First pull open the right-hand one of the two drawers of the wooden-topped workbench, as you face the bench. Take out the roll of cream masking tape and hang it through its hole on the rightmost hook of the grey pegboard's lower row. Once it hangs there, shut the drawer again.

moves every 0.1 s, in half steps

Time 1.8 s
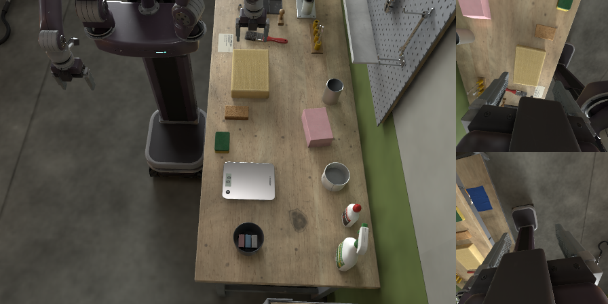C563 R360780458500600500400500504094e362687518 L519780516501600501400501504094e465683535

R499500502 L499498502
E504490
E513469
E523445
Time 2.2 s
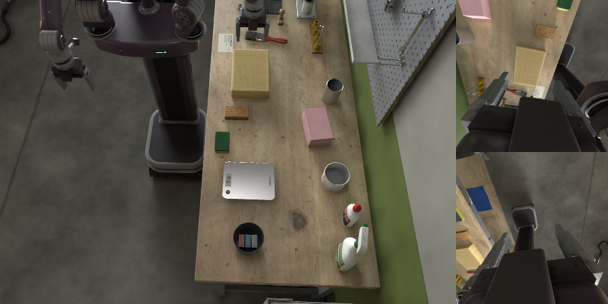C563 R360781459500600500400500504094e362688518 L519780516501600501400501504094e465683535

E528435
E522447
hold
hold
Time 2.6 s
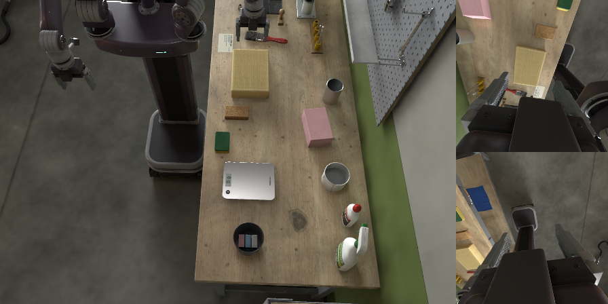C563 R360780459500600500400500504094e362688518 L519780516501600501400501504094e465683535

hold
hold
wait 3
R499502502 L499504502
R499512502e500514500 L499514502e500514500
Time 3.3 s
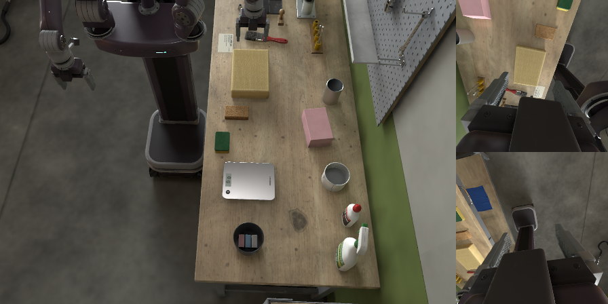C563 R360781459500600500400500504094e362688518 L520780516501600501400501504094e466683535

R499526502e500528500 L497526500e497528500
R499538502e500540500 L497536500e497540500
R497546500e500544497 L499546502e503542500
R497554500e499546494 L499554502e507544498
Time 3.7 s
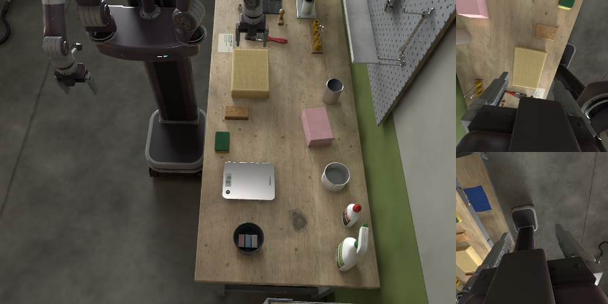C563 R360788459500600501400500504094e362695518 L519788516501600501400501504094e466691535

R500548500e500544497 L499548502e504544498
R500542500e500542500 L500542500e500542500
R499540502e500542500 L499540502e499542502
R498542503e500542500 L499540502e500542500
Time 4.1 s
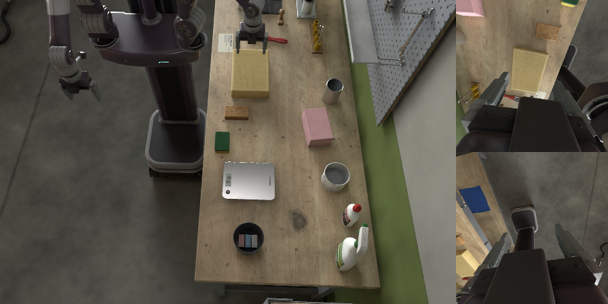C563 R360797458500600500400500504094e362704517 L520797515501600501400500504094e467700535

R499540502e500542503 L499538502e497542500
R499538502e500542503 L499538502e497542500
R499540502e499542502 L499540502e497542500
R499542502e500544500 L499542502e500542500
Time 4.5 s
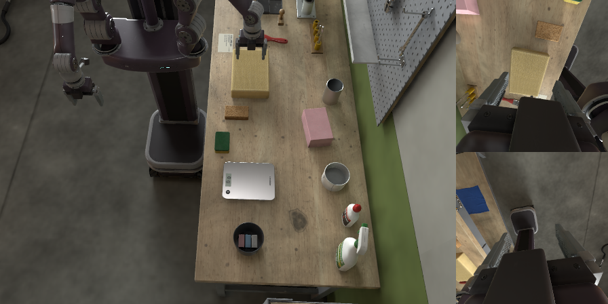C563 R360807459500600500400500504094e362713518 L519807516501600501400501504094e466709535

R500544500e500544500 L500542500e500542500
R499540502e500542500 L499540502e500542500
R499540502e500540500 L497540500e500542500
R499538502e500540500 L497538500e499542502
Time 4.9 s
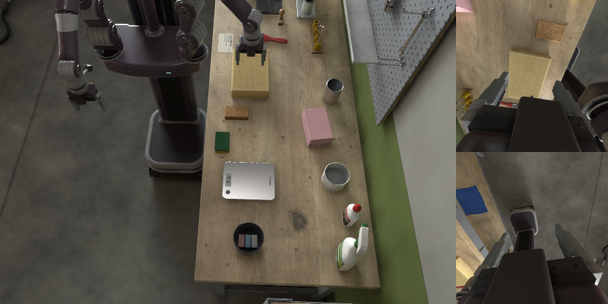C563 R360816459500600500400500504094e362722518 L519816516500600501400500504094e466718535

R499534502e500542503 L499532502e494542501
R497520500e500534507 L499520502e493534502
R497508500 L499508502
hold
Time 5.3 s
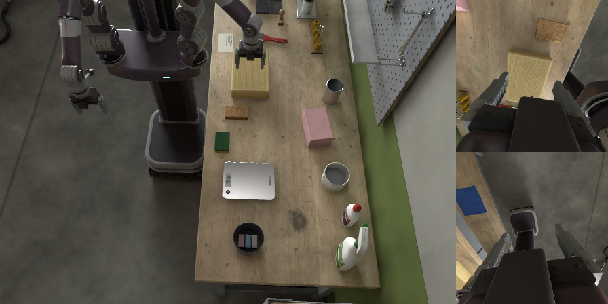C563 R360821459500600500400500504094e362729519 L519821516501600501400501504094e465724536

hold
hold
hold
R500500500
R500506493499502502500
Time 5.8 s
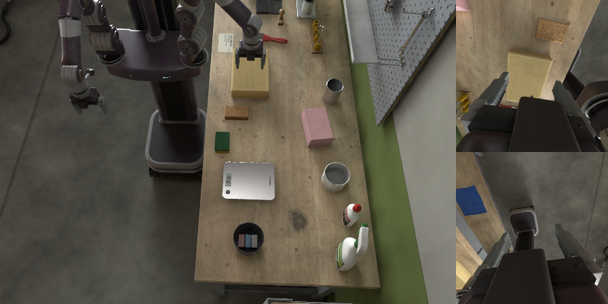C563 R360821458500600500400500504094e362728518 L519821516501600501400501504094e465724535

R506524475495504504500
R514550451491506506500
R528578429487508508500
R547606410481510508500
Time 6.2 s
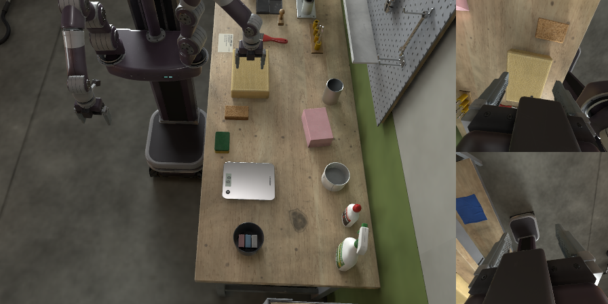C563 R364831449496600495400496508094e364733508 L519821516501600500400501504094e465724535

R573632402475512504500
R604658408468510496500
R633676422466506485500
R656682442464504471500
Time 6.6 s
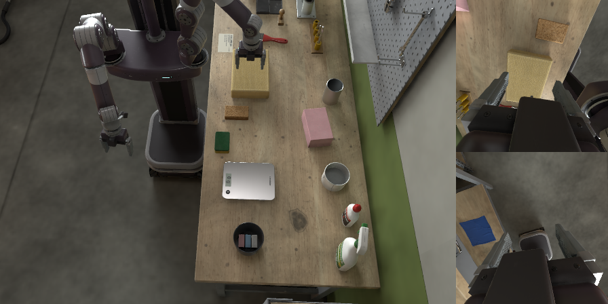C563 R384863430496597478401500516094e376752486 L519821515501600501400501504094e465724535

R666670462464502455500
R666642475464498441500e555644466 Le498500499
R656602479467494430500e536634479 Le500500500
R646566489475490424500e519624484 Le502500501
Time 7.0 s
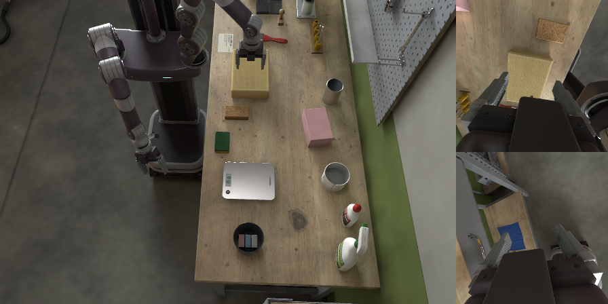C563 R418894423529585457408538513094e388782477 L520821515501600501400501504094e465724536

R626534502480488420500e506612489 Le501500498
R607512520487484420500e496604495 Le501500498
R588498539495482424500e492596501 Le501500498
R570488553502480431500e489586504 Le501500498
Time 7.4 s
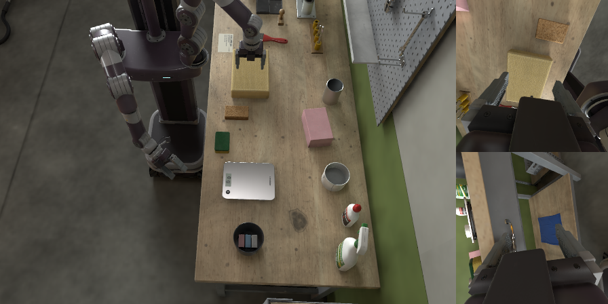C563 R441898426572553455441581501094e389803476 L519821515501600501400501504094e465724536

R550484560507480440500e488574509 Le500500497
R534484558508480449500e488564509 Le502500501
R520486550507484460500e490550510
R511488538506488472500
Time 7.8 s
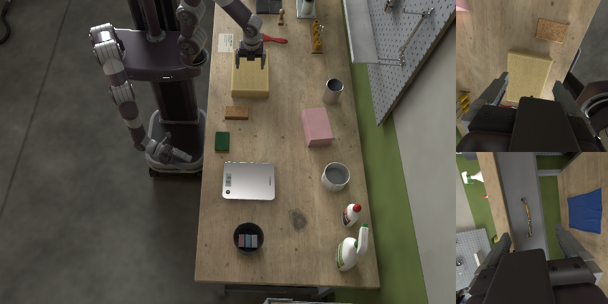C563 R450896437591526467473596500094e387816478 L519821515500600501400500504094e465724536

R503492522504492485500
hold
R498498503
hold
hold
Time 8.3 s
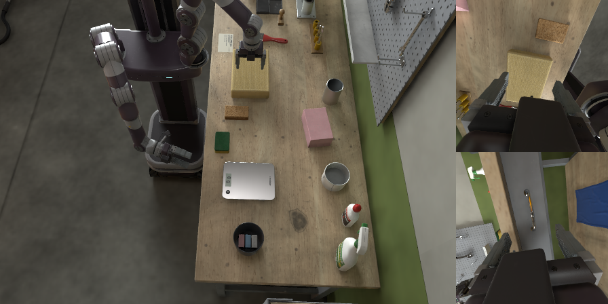C563 R450895439593520470479598501094e387818478 L520821515500600501400500504094e465724536

R499498502
hold
R498496503
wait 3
R532510487500500500475
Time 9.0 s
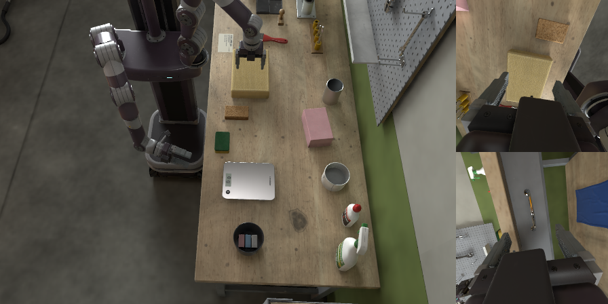C563 R450894439593520471479598501094e387817478 L520821515500600501400500504094e465724536

R568520473500500500460
R584522468498500499460
R578520469500502500482
R566516475500502500500
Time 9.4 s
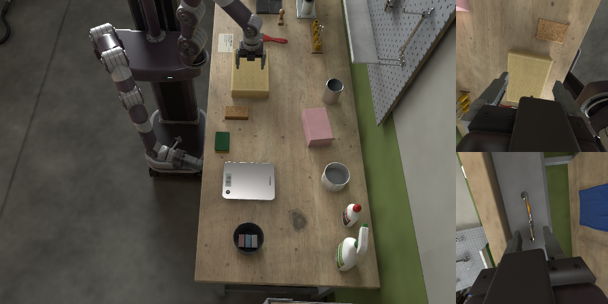C563 R466899433594520471479598501046e395828480 L520821515501600501400500504094e465724536

R554512481
R546508485
R540506487
R525502494
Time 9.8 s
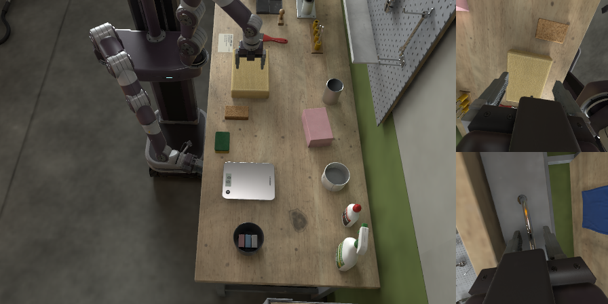C563 R477902430594520471479598501046e399836483 L519821515501600501400501504094e465724536

R508500499
hold
R499498502500500500460
R499496502500500500460
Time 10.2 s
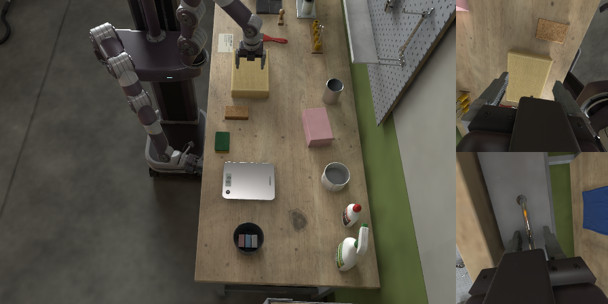C563 R478902429593520471479598501046e399837483 L519821515501600501400500504094e465724536

R499498502500500500465
hold
hold
hold
R476500502
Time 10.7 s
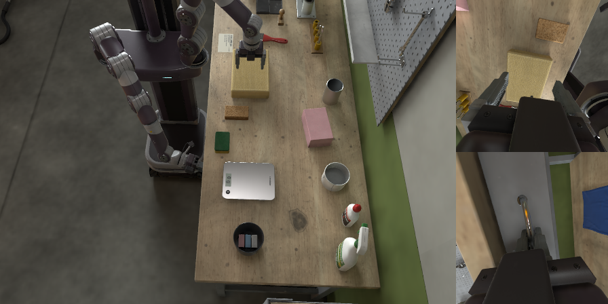C563 R478902429593520471479598501015e400837483 L519821516501600501400500504094e465724536

R448500503 L494500498
R412500504 L467504478497502500500
R385502506 L434506458496504499500
R378502506 L417508448496504499500
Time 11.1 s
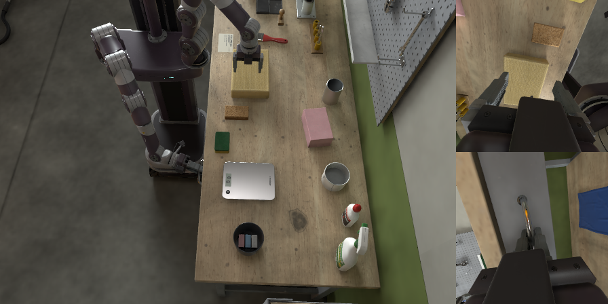C563 R467902429593521470479598501016e393830479 L517822512500600500400500505094e462724536

R384502505 L419512444494504501500
R391502506 L426516445493504502500
R394502505 L429516444492504504500
R391502506 L426516442490504503500
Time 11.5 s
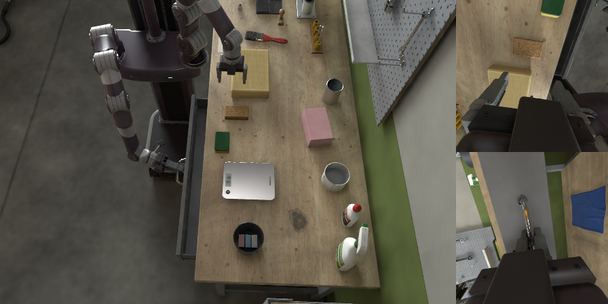C563 R440902431593521471479598501016e378826475 L499826498500600496400501508094e458724537

R385502506 L422514444
R382502507e419504502 L420512443493504502500
R384504505 L420512443493504502500e505502486
R385504506 L422514444490504503500e502506481
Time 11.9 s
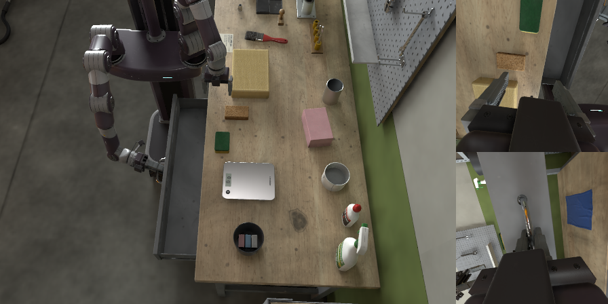C563 R417902431594520471479598501016e362826474 L483829486500600492401501510094e459724535

R386504505 L425514444
R385504506 L424514441492504504500
R385504506 L423514442492504504500
R385504506 L422514444493504502500
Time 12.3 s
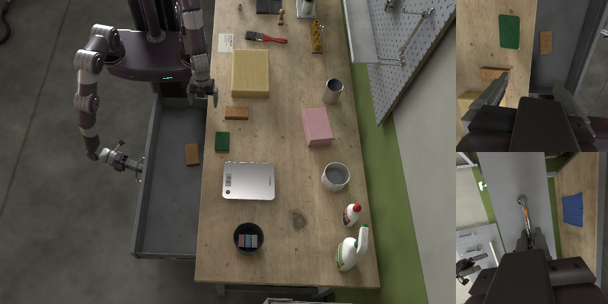C563 R394902432594520472480598501016e345827476 L468832473499599488401501513094e459725528

R390504507 L422512444493504502500
R405504506 L423514442493504502500
R431504506 L423514442493504502500
R464504505 L424514441492504504500
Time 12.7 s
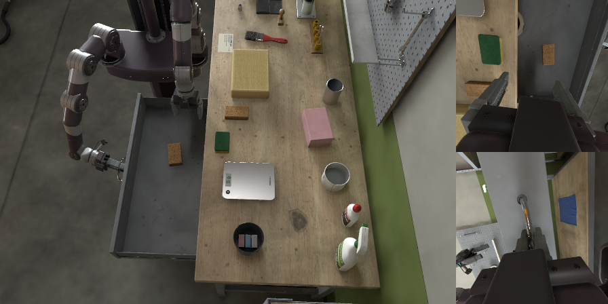C563 R374901433594519471480598501015e333829479 L452836461499599484401501515094e456727517

R488504503 L431512446492504504500
L455508466
hold
L498500499499502502500
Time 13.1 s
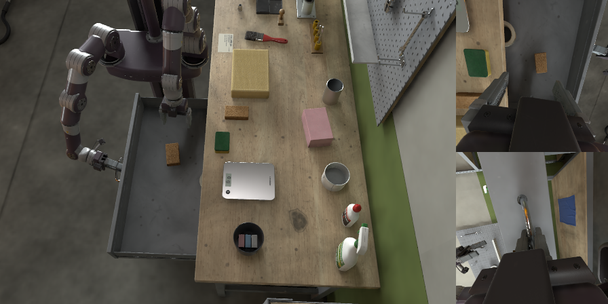C563 R373901433594519471480598501015e332829479 L442838453497598481401500517094e452730511

hold
hold
L499498502
R499506504499500502500
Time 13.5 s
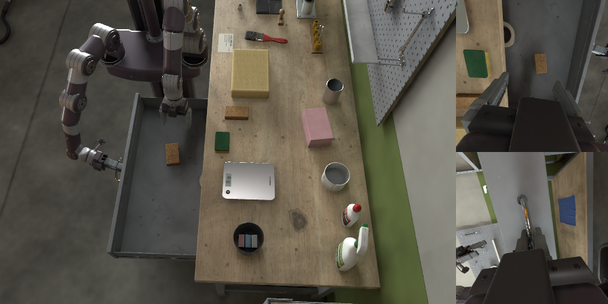C563 R373901433594519471480598501015e332829479 L442838453496598481402500518094e452730511

R488506503 L497518490497498500491
R469506504 L493556472494498501500
R451506506 L491584458492496501491
R441506506 L490592453490496500500
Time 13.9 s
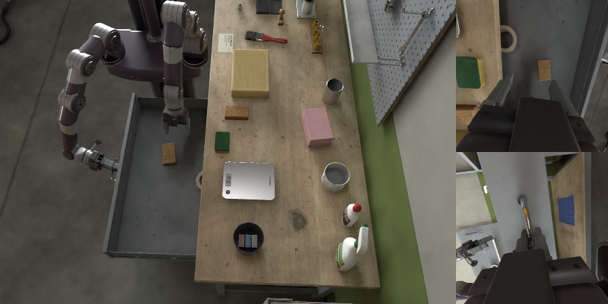C563 R367901433594520471480598501015e329831481 L441851447496597477401500515077e450735501

R454506505499502502525 L498588453488496496491
R476506505 L505582454489494492500
L512582454489494492491
R502496501 L522582451486492489500
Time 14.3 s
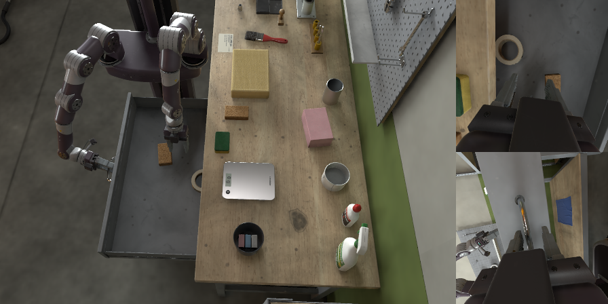C563 R362903434593520470480598501040e326832482 L442869437502596471401506512059e447750487

R493496502 L529584452485490486491
R466498505 L533582450485490484500
R443498502 L528568456486492485500
R435498504 L514536475490494490500
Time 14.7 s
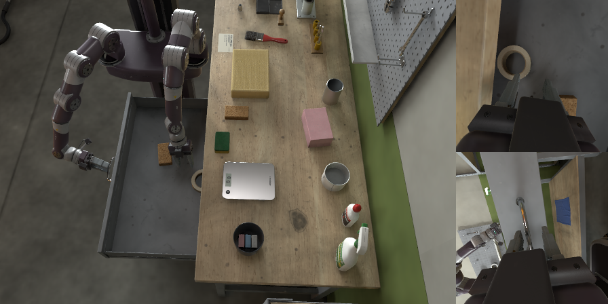C563 R354902434593520470479598501040e323834484 L448885427514592464401516504050e447772486

R445498504 L505510494
R472498504
hold
R502498501 L503498500
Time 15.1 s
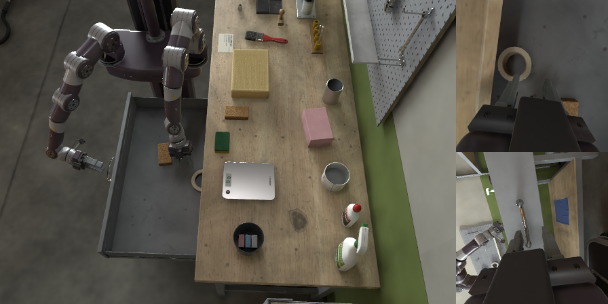C563 R349902434593520470480598501040e320837487 L448885427515591462402517503050e447775487

R502498501
hold
hold
R503498502 L503498502
R504498501
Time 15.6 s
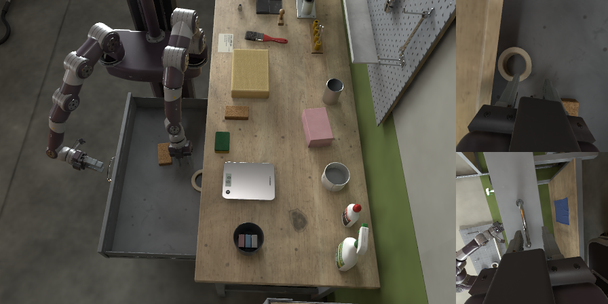C563 R349902434593520470480598501040e320837487 L448885427515591462402518503050e447775487

hold
hold
hold
L512538484
L524576465500500497500
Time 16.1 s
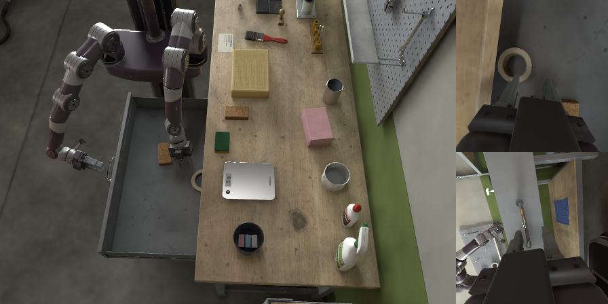C563 R349902434593520470480598501040e320837487 L449888425515591462402518503050e447777486

L525588466
L520574480
L515558494
L512546501
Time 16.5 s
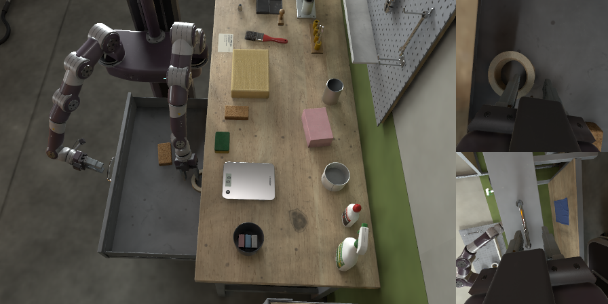C563 R349903434593520470479598501040e320837487 L453905420516591463402519503050e449793480

L506526502
L503510502
hold
L502498501498502499460
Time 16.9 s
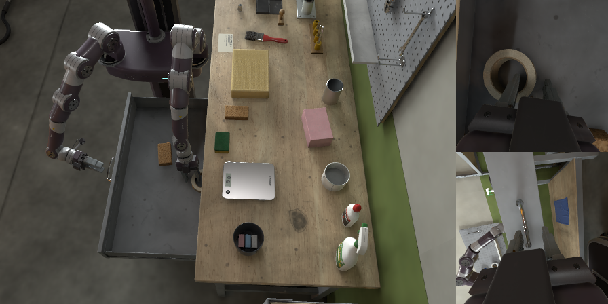C563 R349902434593520470480598501040e320837487 L454908420516591462402519503050e449797480

L502498501498502499460
L502500501500500500462
hold
L500498503
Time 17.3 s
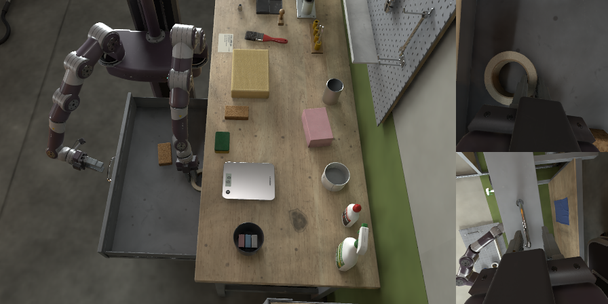C563 R349902434593520470480598501040e320837487 L454908420516591462402519504020e449797480

L489482504500500503500
L475466504501500506500
L450460503500500513500
L432462504500500520500
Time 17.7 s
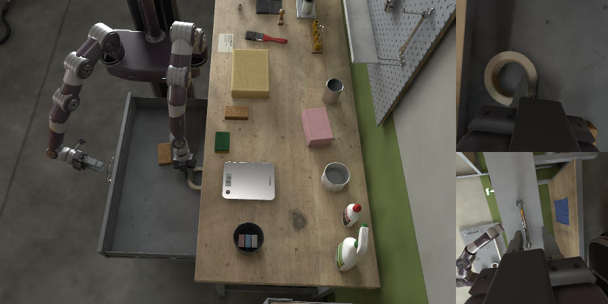C563 R349902434593520470480598501040e320837487 L448903420512592462401515504020e447792480

L422466504500500523500
L426470505502500521500
L453480502501500516500
L483490502
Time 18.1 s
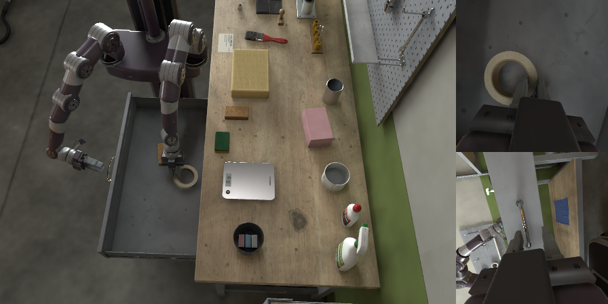C563 R349902434593520470480598501040e320837487 L434897421500593462400501503020e443785479

hold
hold
L500498503
hold
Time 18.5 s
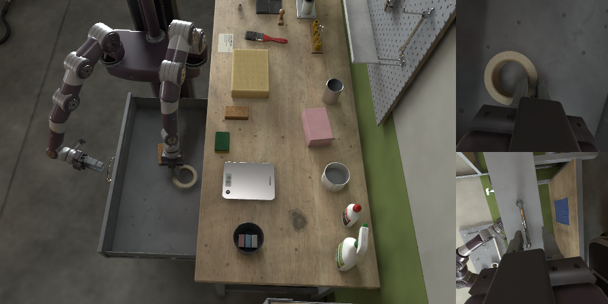C563 R349902434593520470480598501040e320837487 L434897421498593463400500504020e443784479

Le499504504
Re502500501 Le502510511
Re503502502 Le504514515
hold
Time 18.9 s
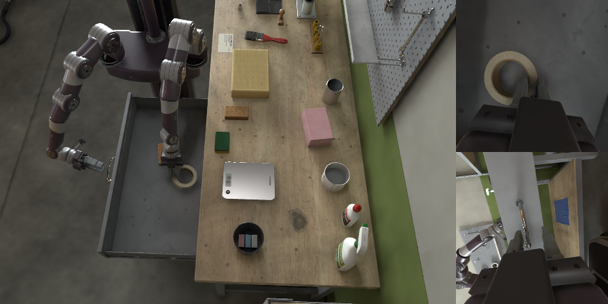C563 R349902434593520470479598501040e320837487 L434897421499593463400500503020e443786481

L502498501
hold
hold
L489462504497518500500
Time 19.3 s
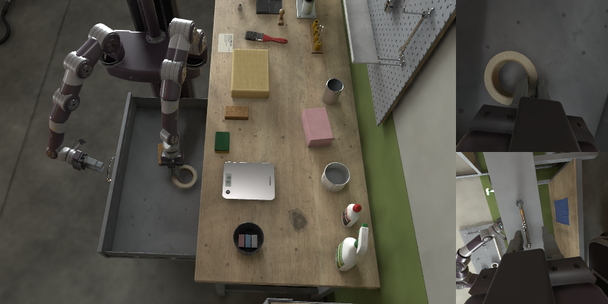C563 R349902434593520470480598501040e320838487 L433897421499593462400500504020e444786481

L479424504494532498500
L478406499490538497500
L484412491486536495500
L501412478482532491500
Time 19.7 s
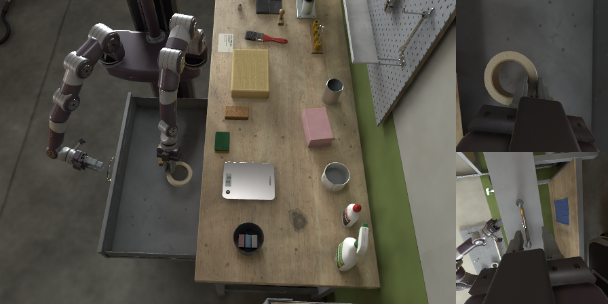C563 R349902434593520470480598501040e320838487 L429881420491590457404503528020e444771483

L522408467476526489500
L541408456468518489500
L554410445466510489500
L556412442463504490500
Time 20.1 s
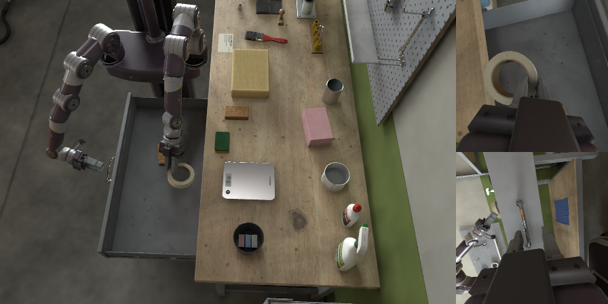C563 R349902434593520470480598501040e320838487 L435864412490582443409516539020e450766493

L550416443463502490500
L537434460470500493500
L524456475481500496500
L518468483487500498500
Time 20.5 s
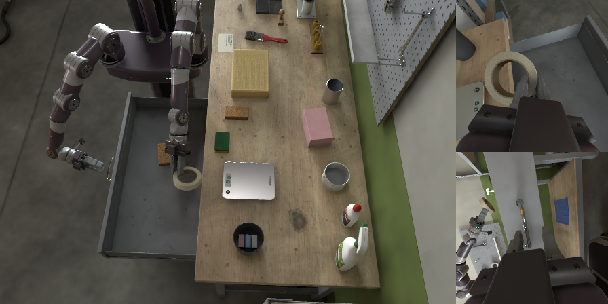C563 R349902434593520470480598501040e320838487 L444848402493567426411530535020e454771502

L512470484487502498500
L515472486487500498500e503496502
L520470487487498498500e502488497
Re500504500 L534452478478496493500e506476492
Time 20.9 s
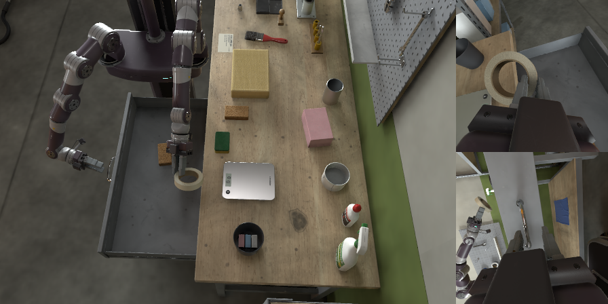C563 R349902434593520470480598501040e321838487 L447843398493560420412534533020e455770503

L546430469468496489500
L555412466465496486500
L560406470462494487500
L562404477462494484500
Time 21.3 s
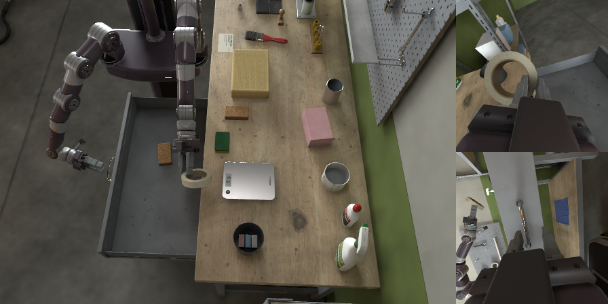C563 R349903434593520470480598501040e321838487 L455829392499543410414546523020e457767504

L566402482463492482500
L573402490464490481500
L578402496468490479500
L585408504472488477500
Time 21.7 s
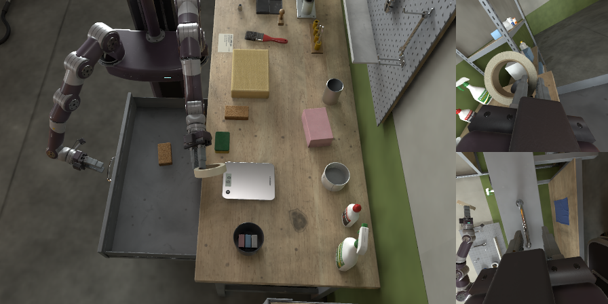C563 R349902434593520470480598501040e321838487 L472806389509515402422562502020e460765507

L593416510479484474500
L598426516485482474500
L602434524490480473500
L604440528495478474500
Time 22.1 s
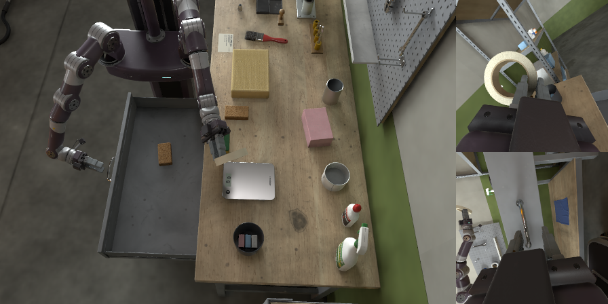C563 R349902434593520470480598501040e321838487 L491790391522501403436575486020e464763510

L606442532498478473500
L605446536498476473500
L604446541500476473500
L604448545502476474500
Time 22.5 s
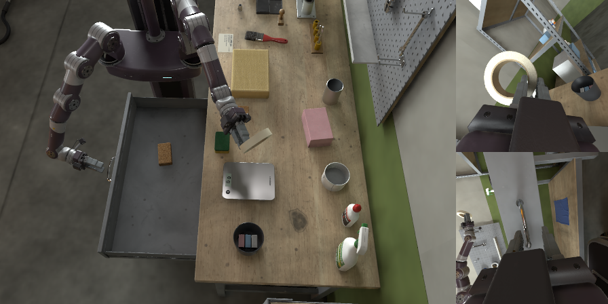C563 R349902434593520470480598501040e321838487 L513779398537494407455586476020e467760513

L603450550504476475500
L602454554504474475500
L601456558505472476500
L600460563507472478500
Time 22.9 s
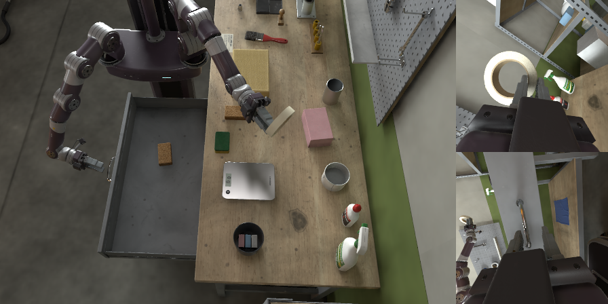C563 R349902434593520470479598501040e321838487 L535769409551488415476593473020e471757516

L600462567508470479500
L597464570510470480500
L594466575512470481500
L593470580513468482500
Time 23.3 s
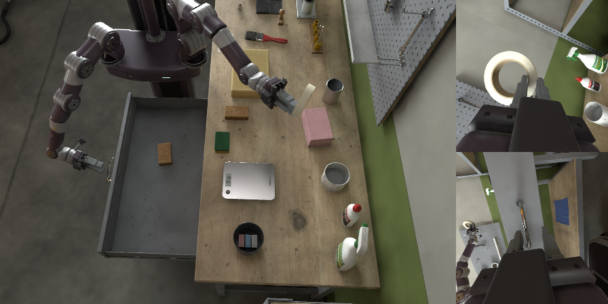C563 R349902434593520470479598501040e321838487 L552762421564485424493597476020e474755518

L589472584512468484500
L587476588514468485500
L583478592515468486500
L578480596516466489500
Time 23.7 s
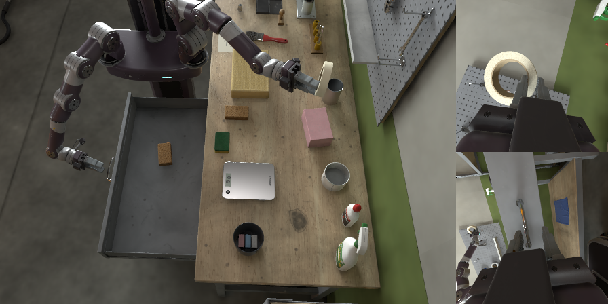C563 R349902434593520470479598501040e321838487 L571757438577484439510599486020e477753521

L574482598516466489500
L555488576512474491500
L527496538
hold
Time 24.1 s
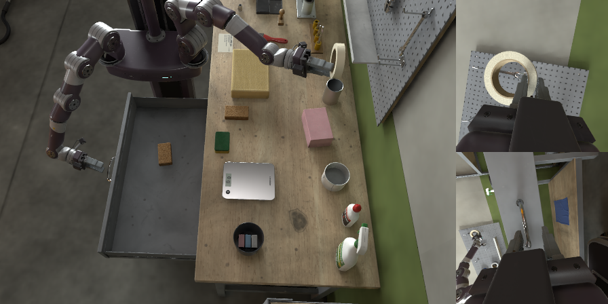C563 R349902434593520470479598501040e321838487 L584754455587483454519598498020e479751523

hold
hold
hold
L533500502e526500489
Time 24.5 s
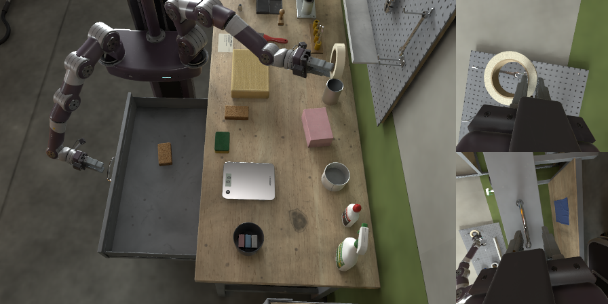C563 R349902434593520470479598501040e321838487 L584754455587483454518598498020e479751522

Re500502500 L566500502e551504478
L584504501
L584504501500500500500
L580502503
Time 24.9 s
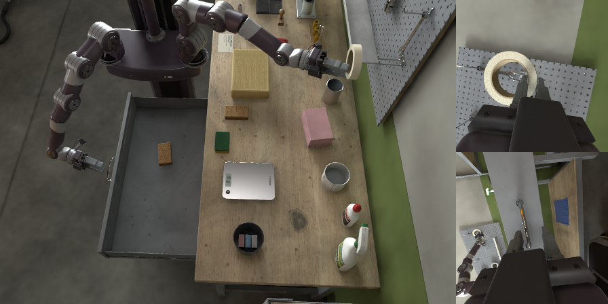C563 R349902434593520470479598501040e321838487 L600755454587483453518598498020e491754518

L576500505500500500500
L570498503
L564498501500498500500
L559498502498496499500
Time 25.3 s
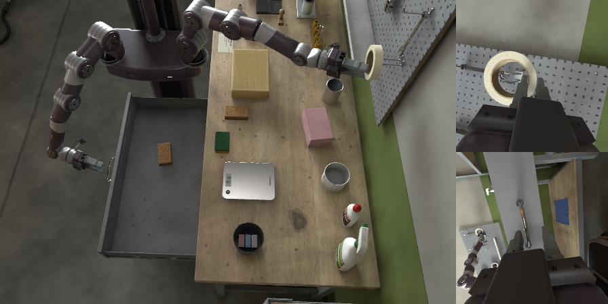C563 R349902434593520470479598501040e321838487 L615755454587484454517598499020e504760514

L553500502
L543510502498498499500
L530522503
L518530503500498500500
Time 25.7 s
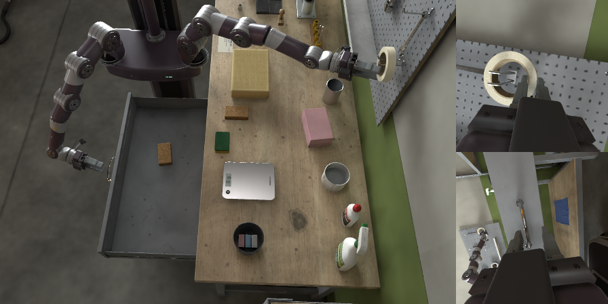C563 R349902434593520470479598501040e321838487 L625758454588484455518598499020e512767511

L508528503
L500516503
L498506503
hold
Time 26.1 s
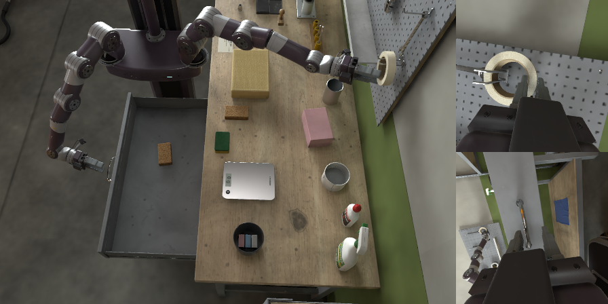C563 R349902434593520470479598501040e321838487 L626762454588484456518598499020e513769511

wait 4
L498496503
hold
hold
L498496503500500500522
hold
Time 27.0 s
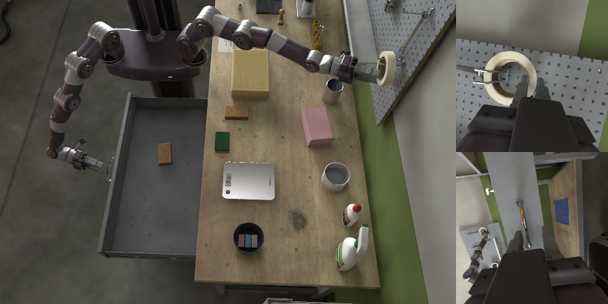C563 R349902434593520470479598501040e321838487 L626762454588484456517598499020e513769511

hold
L498498503
R503496520502496501486 L485498504
R510494553502490501500 L462498504
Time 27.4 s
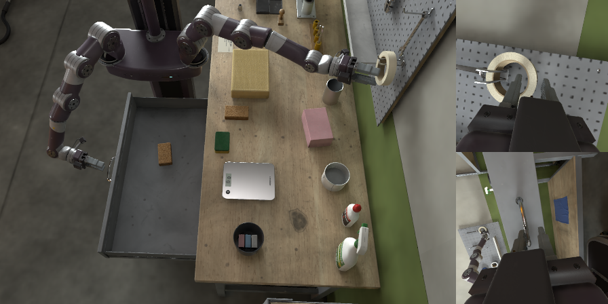C563 R350902437594521472479598501026e320837487 L624762454588484456517598499042e512768511

R516492579503484502487 L440498510498500499508
R518492589503482502500 L430500517
R518490589503480502487 L425504526500500500515
R518492589505480504500 L422510531
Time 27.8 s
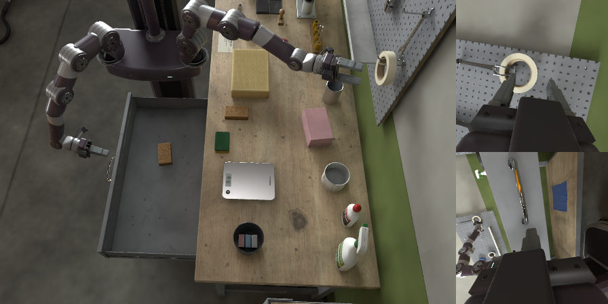C563 R354901454596523483477597501000e317827488 L610763458588483456518598499065e501760515

R514492571503484502500 L419512534500500500515
R508496536503490500500 L418512536
R502498511 L436508529e444488528
Re504504501 L468504513
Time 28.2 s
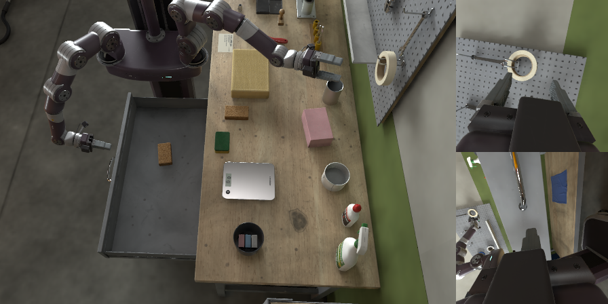C563 R355900461596524489476597501000e316823488 L595765464588483456518598498080e487755522

hold
hold
hold
hold
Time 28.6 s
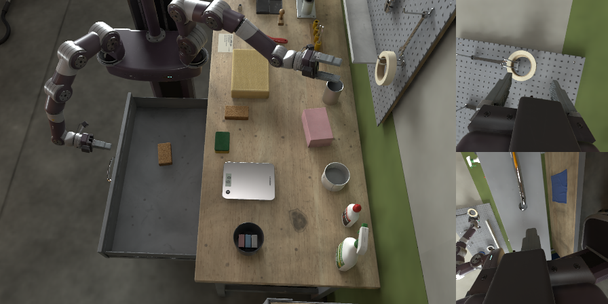C563 R355900461597524489476597501000e317823489 L595766464588483456518598499080e486755522

hold
R498500503 L499496504
L501496506
hold
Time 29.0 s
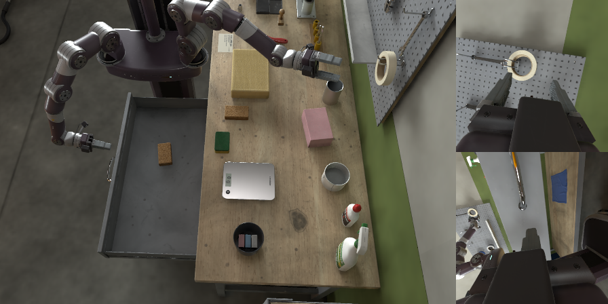C563 R355900461597524490476597501000e316824489 L595765464588483456518598499080e486755522

hold
hold
R536498499
R571498496
R580498497
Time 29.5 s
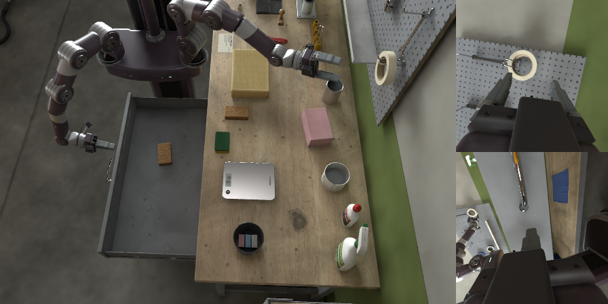C563 R362900460597524490476597501000e320822486 L595765464588483456518598499080e486755522

R571498498
R576498499
R594498498
R607498498 L503502502
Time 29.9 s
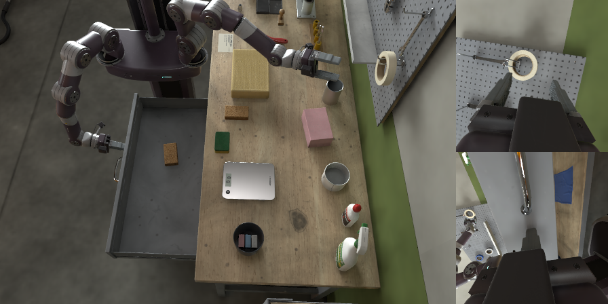C563 R378900460597524489476597501000e330819482 L594765464588483456518598499080e486755522

R614498495
R614498495e586494482 Le500502500
R611496496
R609496494
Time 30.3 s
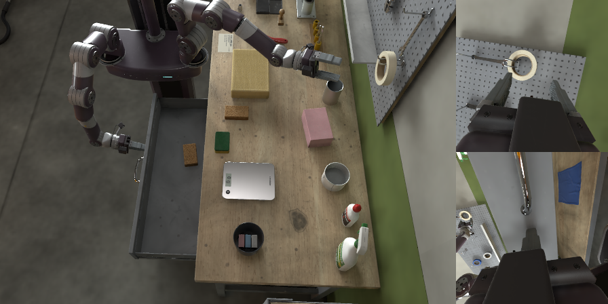C563 R399900459596525489475597501000e347818477 L595765464588483456518598499080e486755522

R611498496498500499500 L500498503
R612498494
R614498495
R611496496
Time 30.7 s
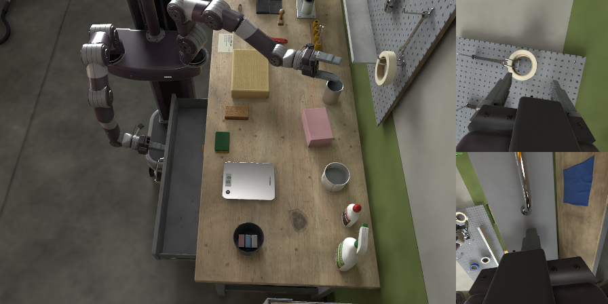C563 R425901458596524489475597501000e367818476 L595765464588483456518598499080e486755522

R611496496
R611496496
R612496494
R612496494
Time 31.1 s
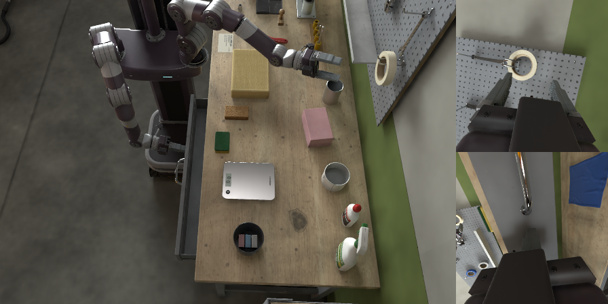C563 R445901457596525489475597501000e386819478 L595765464588483456518598499080e486755522

R612496494
R612496494
R606496495
R584496495
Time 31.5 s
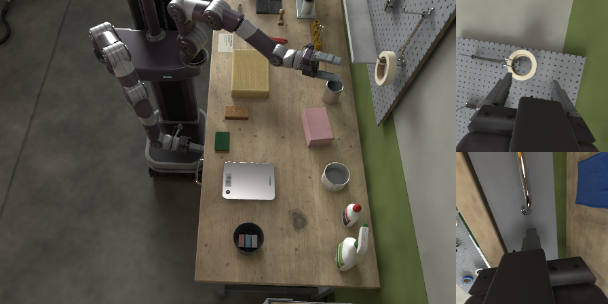C563 R469901457596525489475597501000e401822484 L595765464588484456518598499080e486755522

R558496496
R540496497
R528496499
R496498502
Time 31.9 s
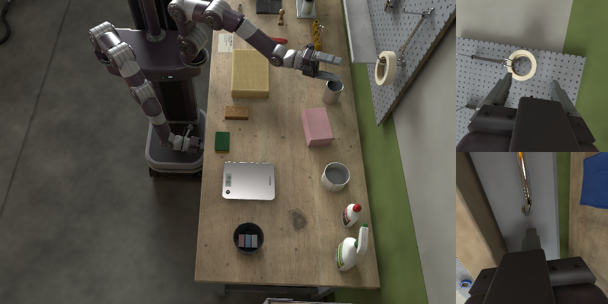C563 R481900456596524490475597501000e406824486 L595765464588484456518598499080e486755522

R460498503500500500518
R435498504
R422498504500500500540
R416498505498500499526
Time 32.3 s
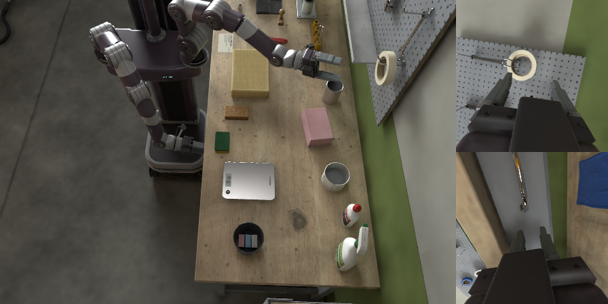C563 R470900456596525489475597501043e400821483 L595765464588483456518598499080e486755522

R414498505498500499527
R412498504
R415498504
R445500504e459500494 Le501502498
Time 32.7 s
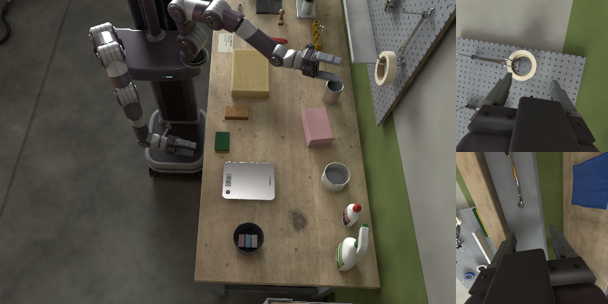C563 R453900457596525489475597501070e389819479 L595765464588484456518598499080e486755522

hold
hold
R499498502
hold
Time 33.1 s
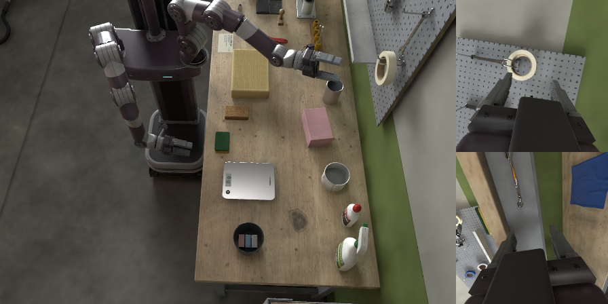C563 R450900457596524489476597501070e387819479 L595766464588484456518598499080e486755522

hold
R497498500
R496498499
hold
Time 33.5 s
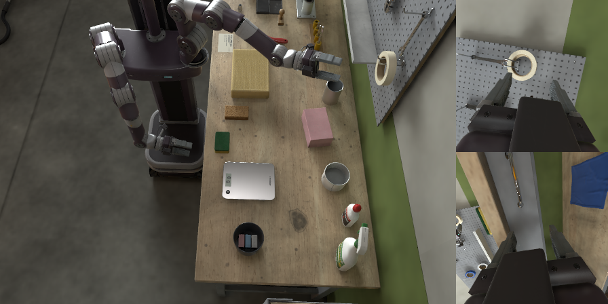C563 R450900457596524489476597501070e387819479 L595765464588484456518598499080e486755522

hold
hold
hold
hold
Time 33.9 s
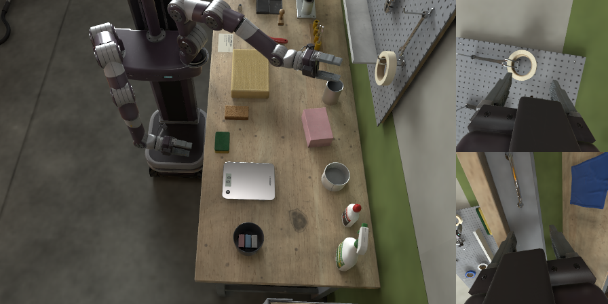C563 R450900457596524489476597501070e387819479 L595765464588484456518598499080e486755522

hold
hold
hold
hold
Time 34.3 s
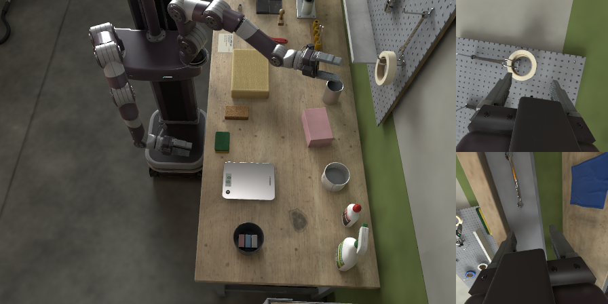C563 R450900457596524489476597501070e387819479 L595765464588484456518598499080e486755522

done
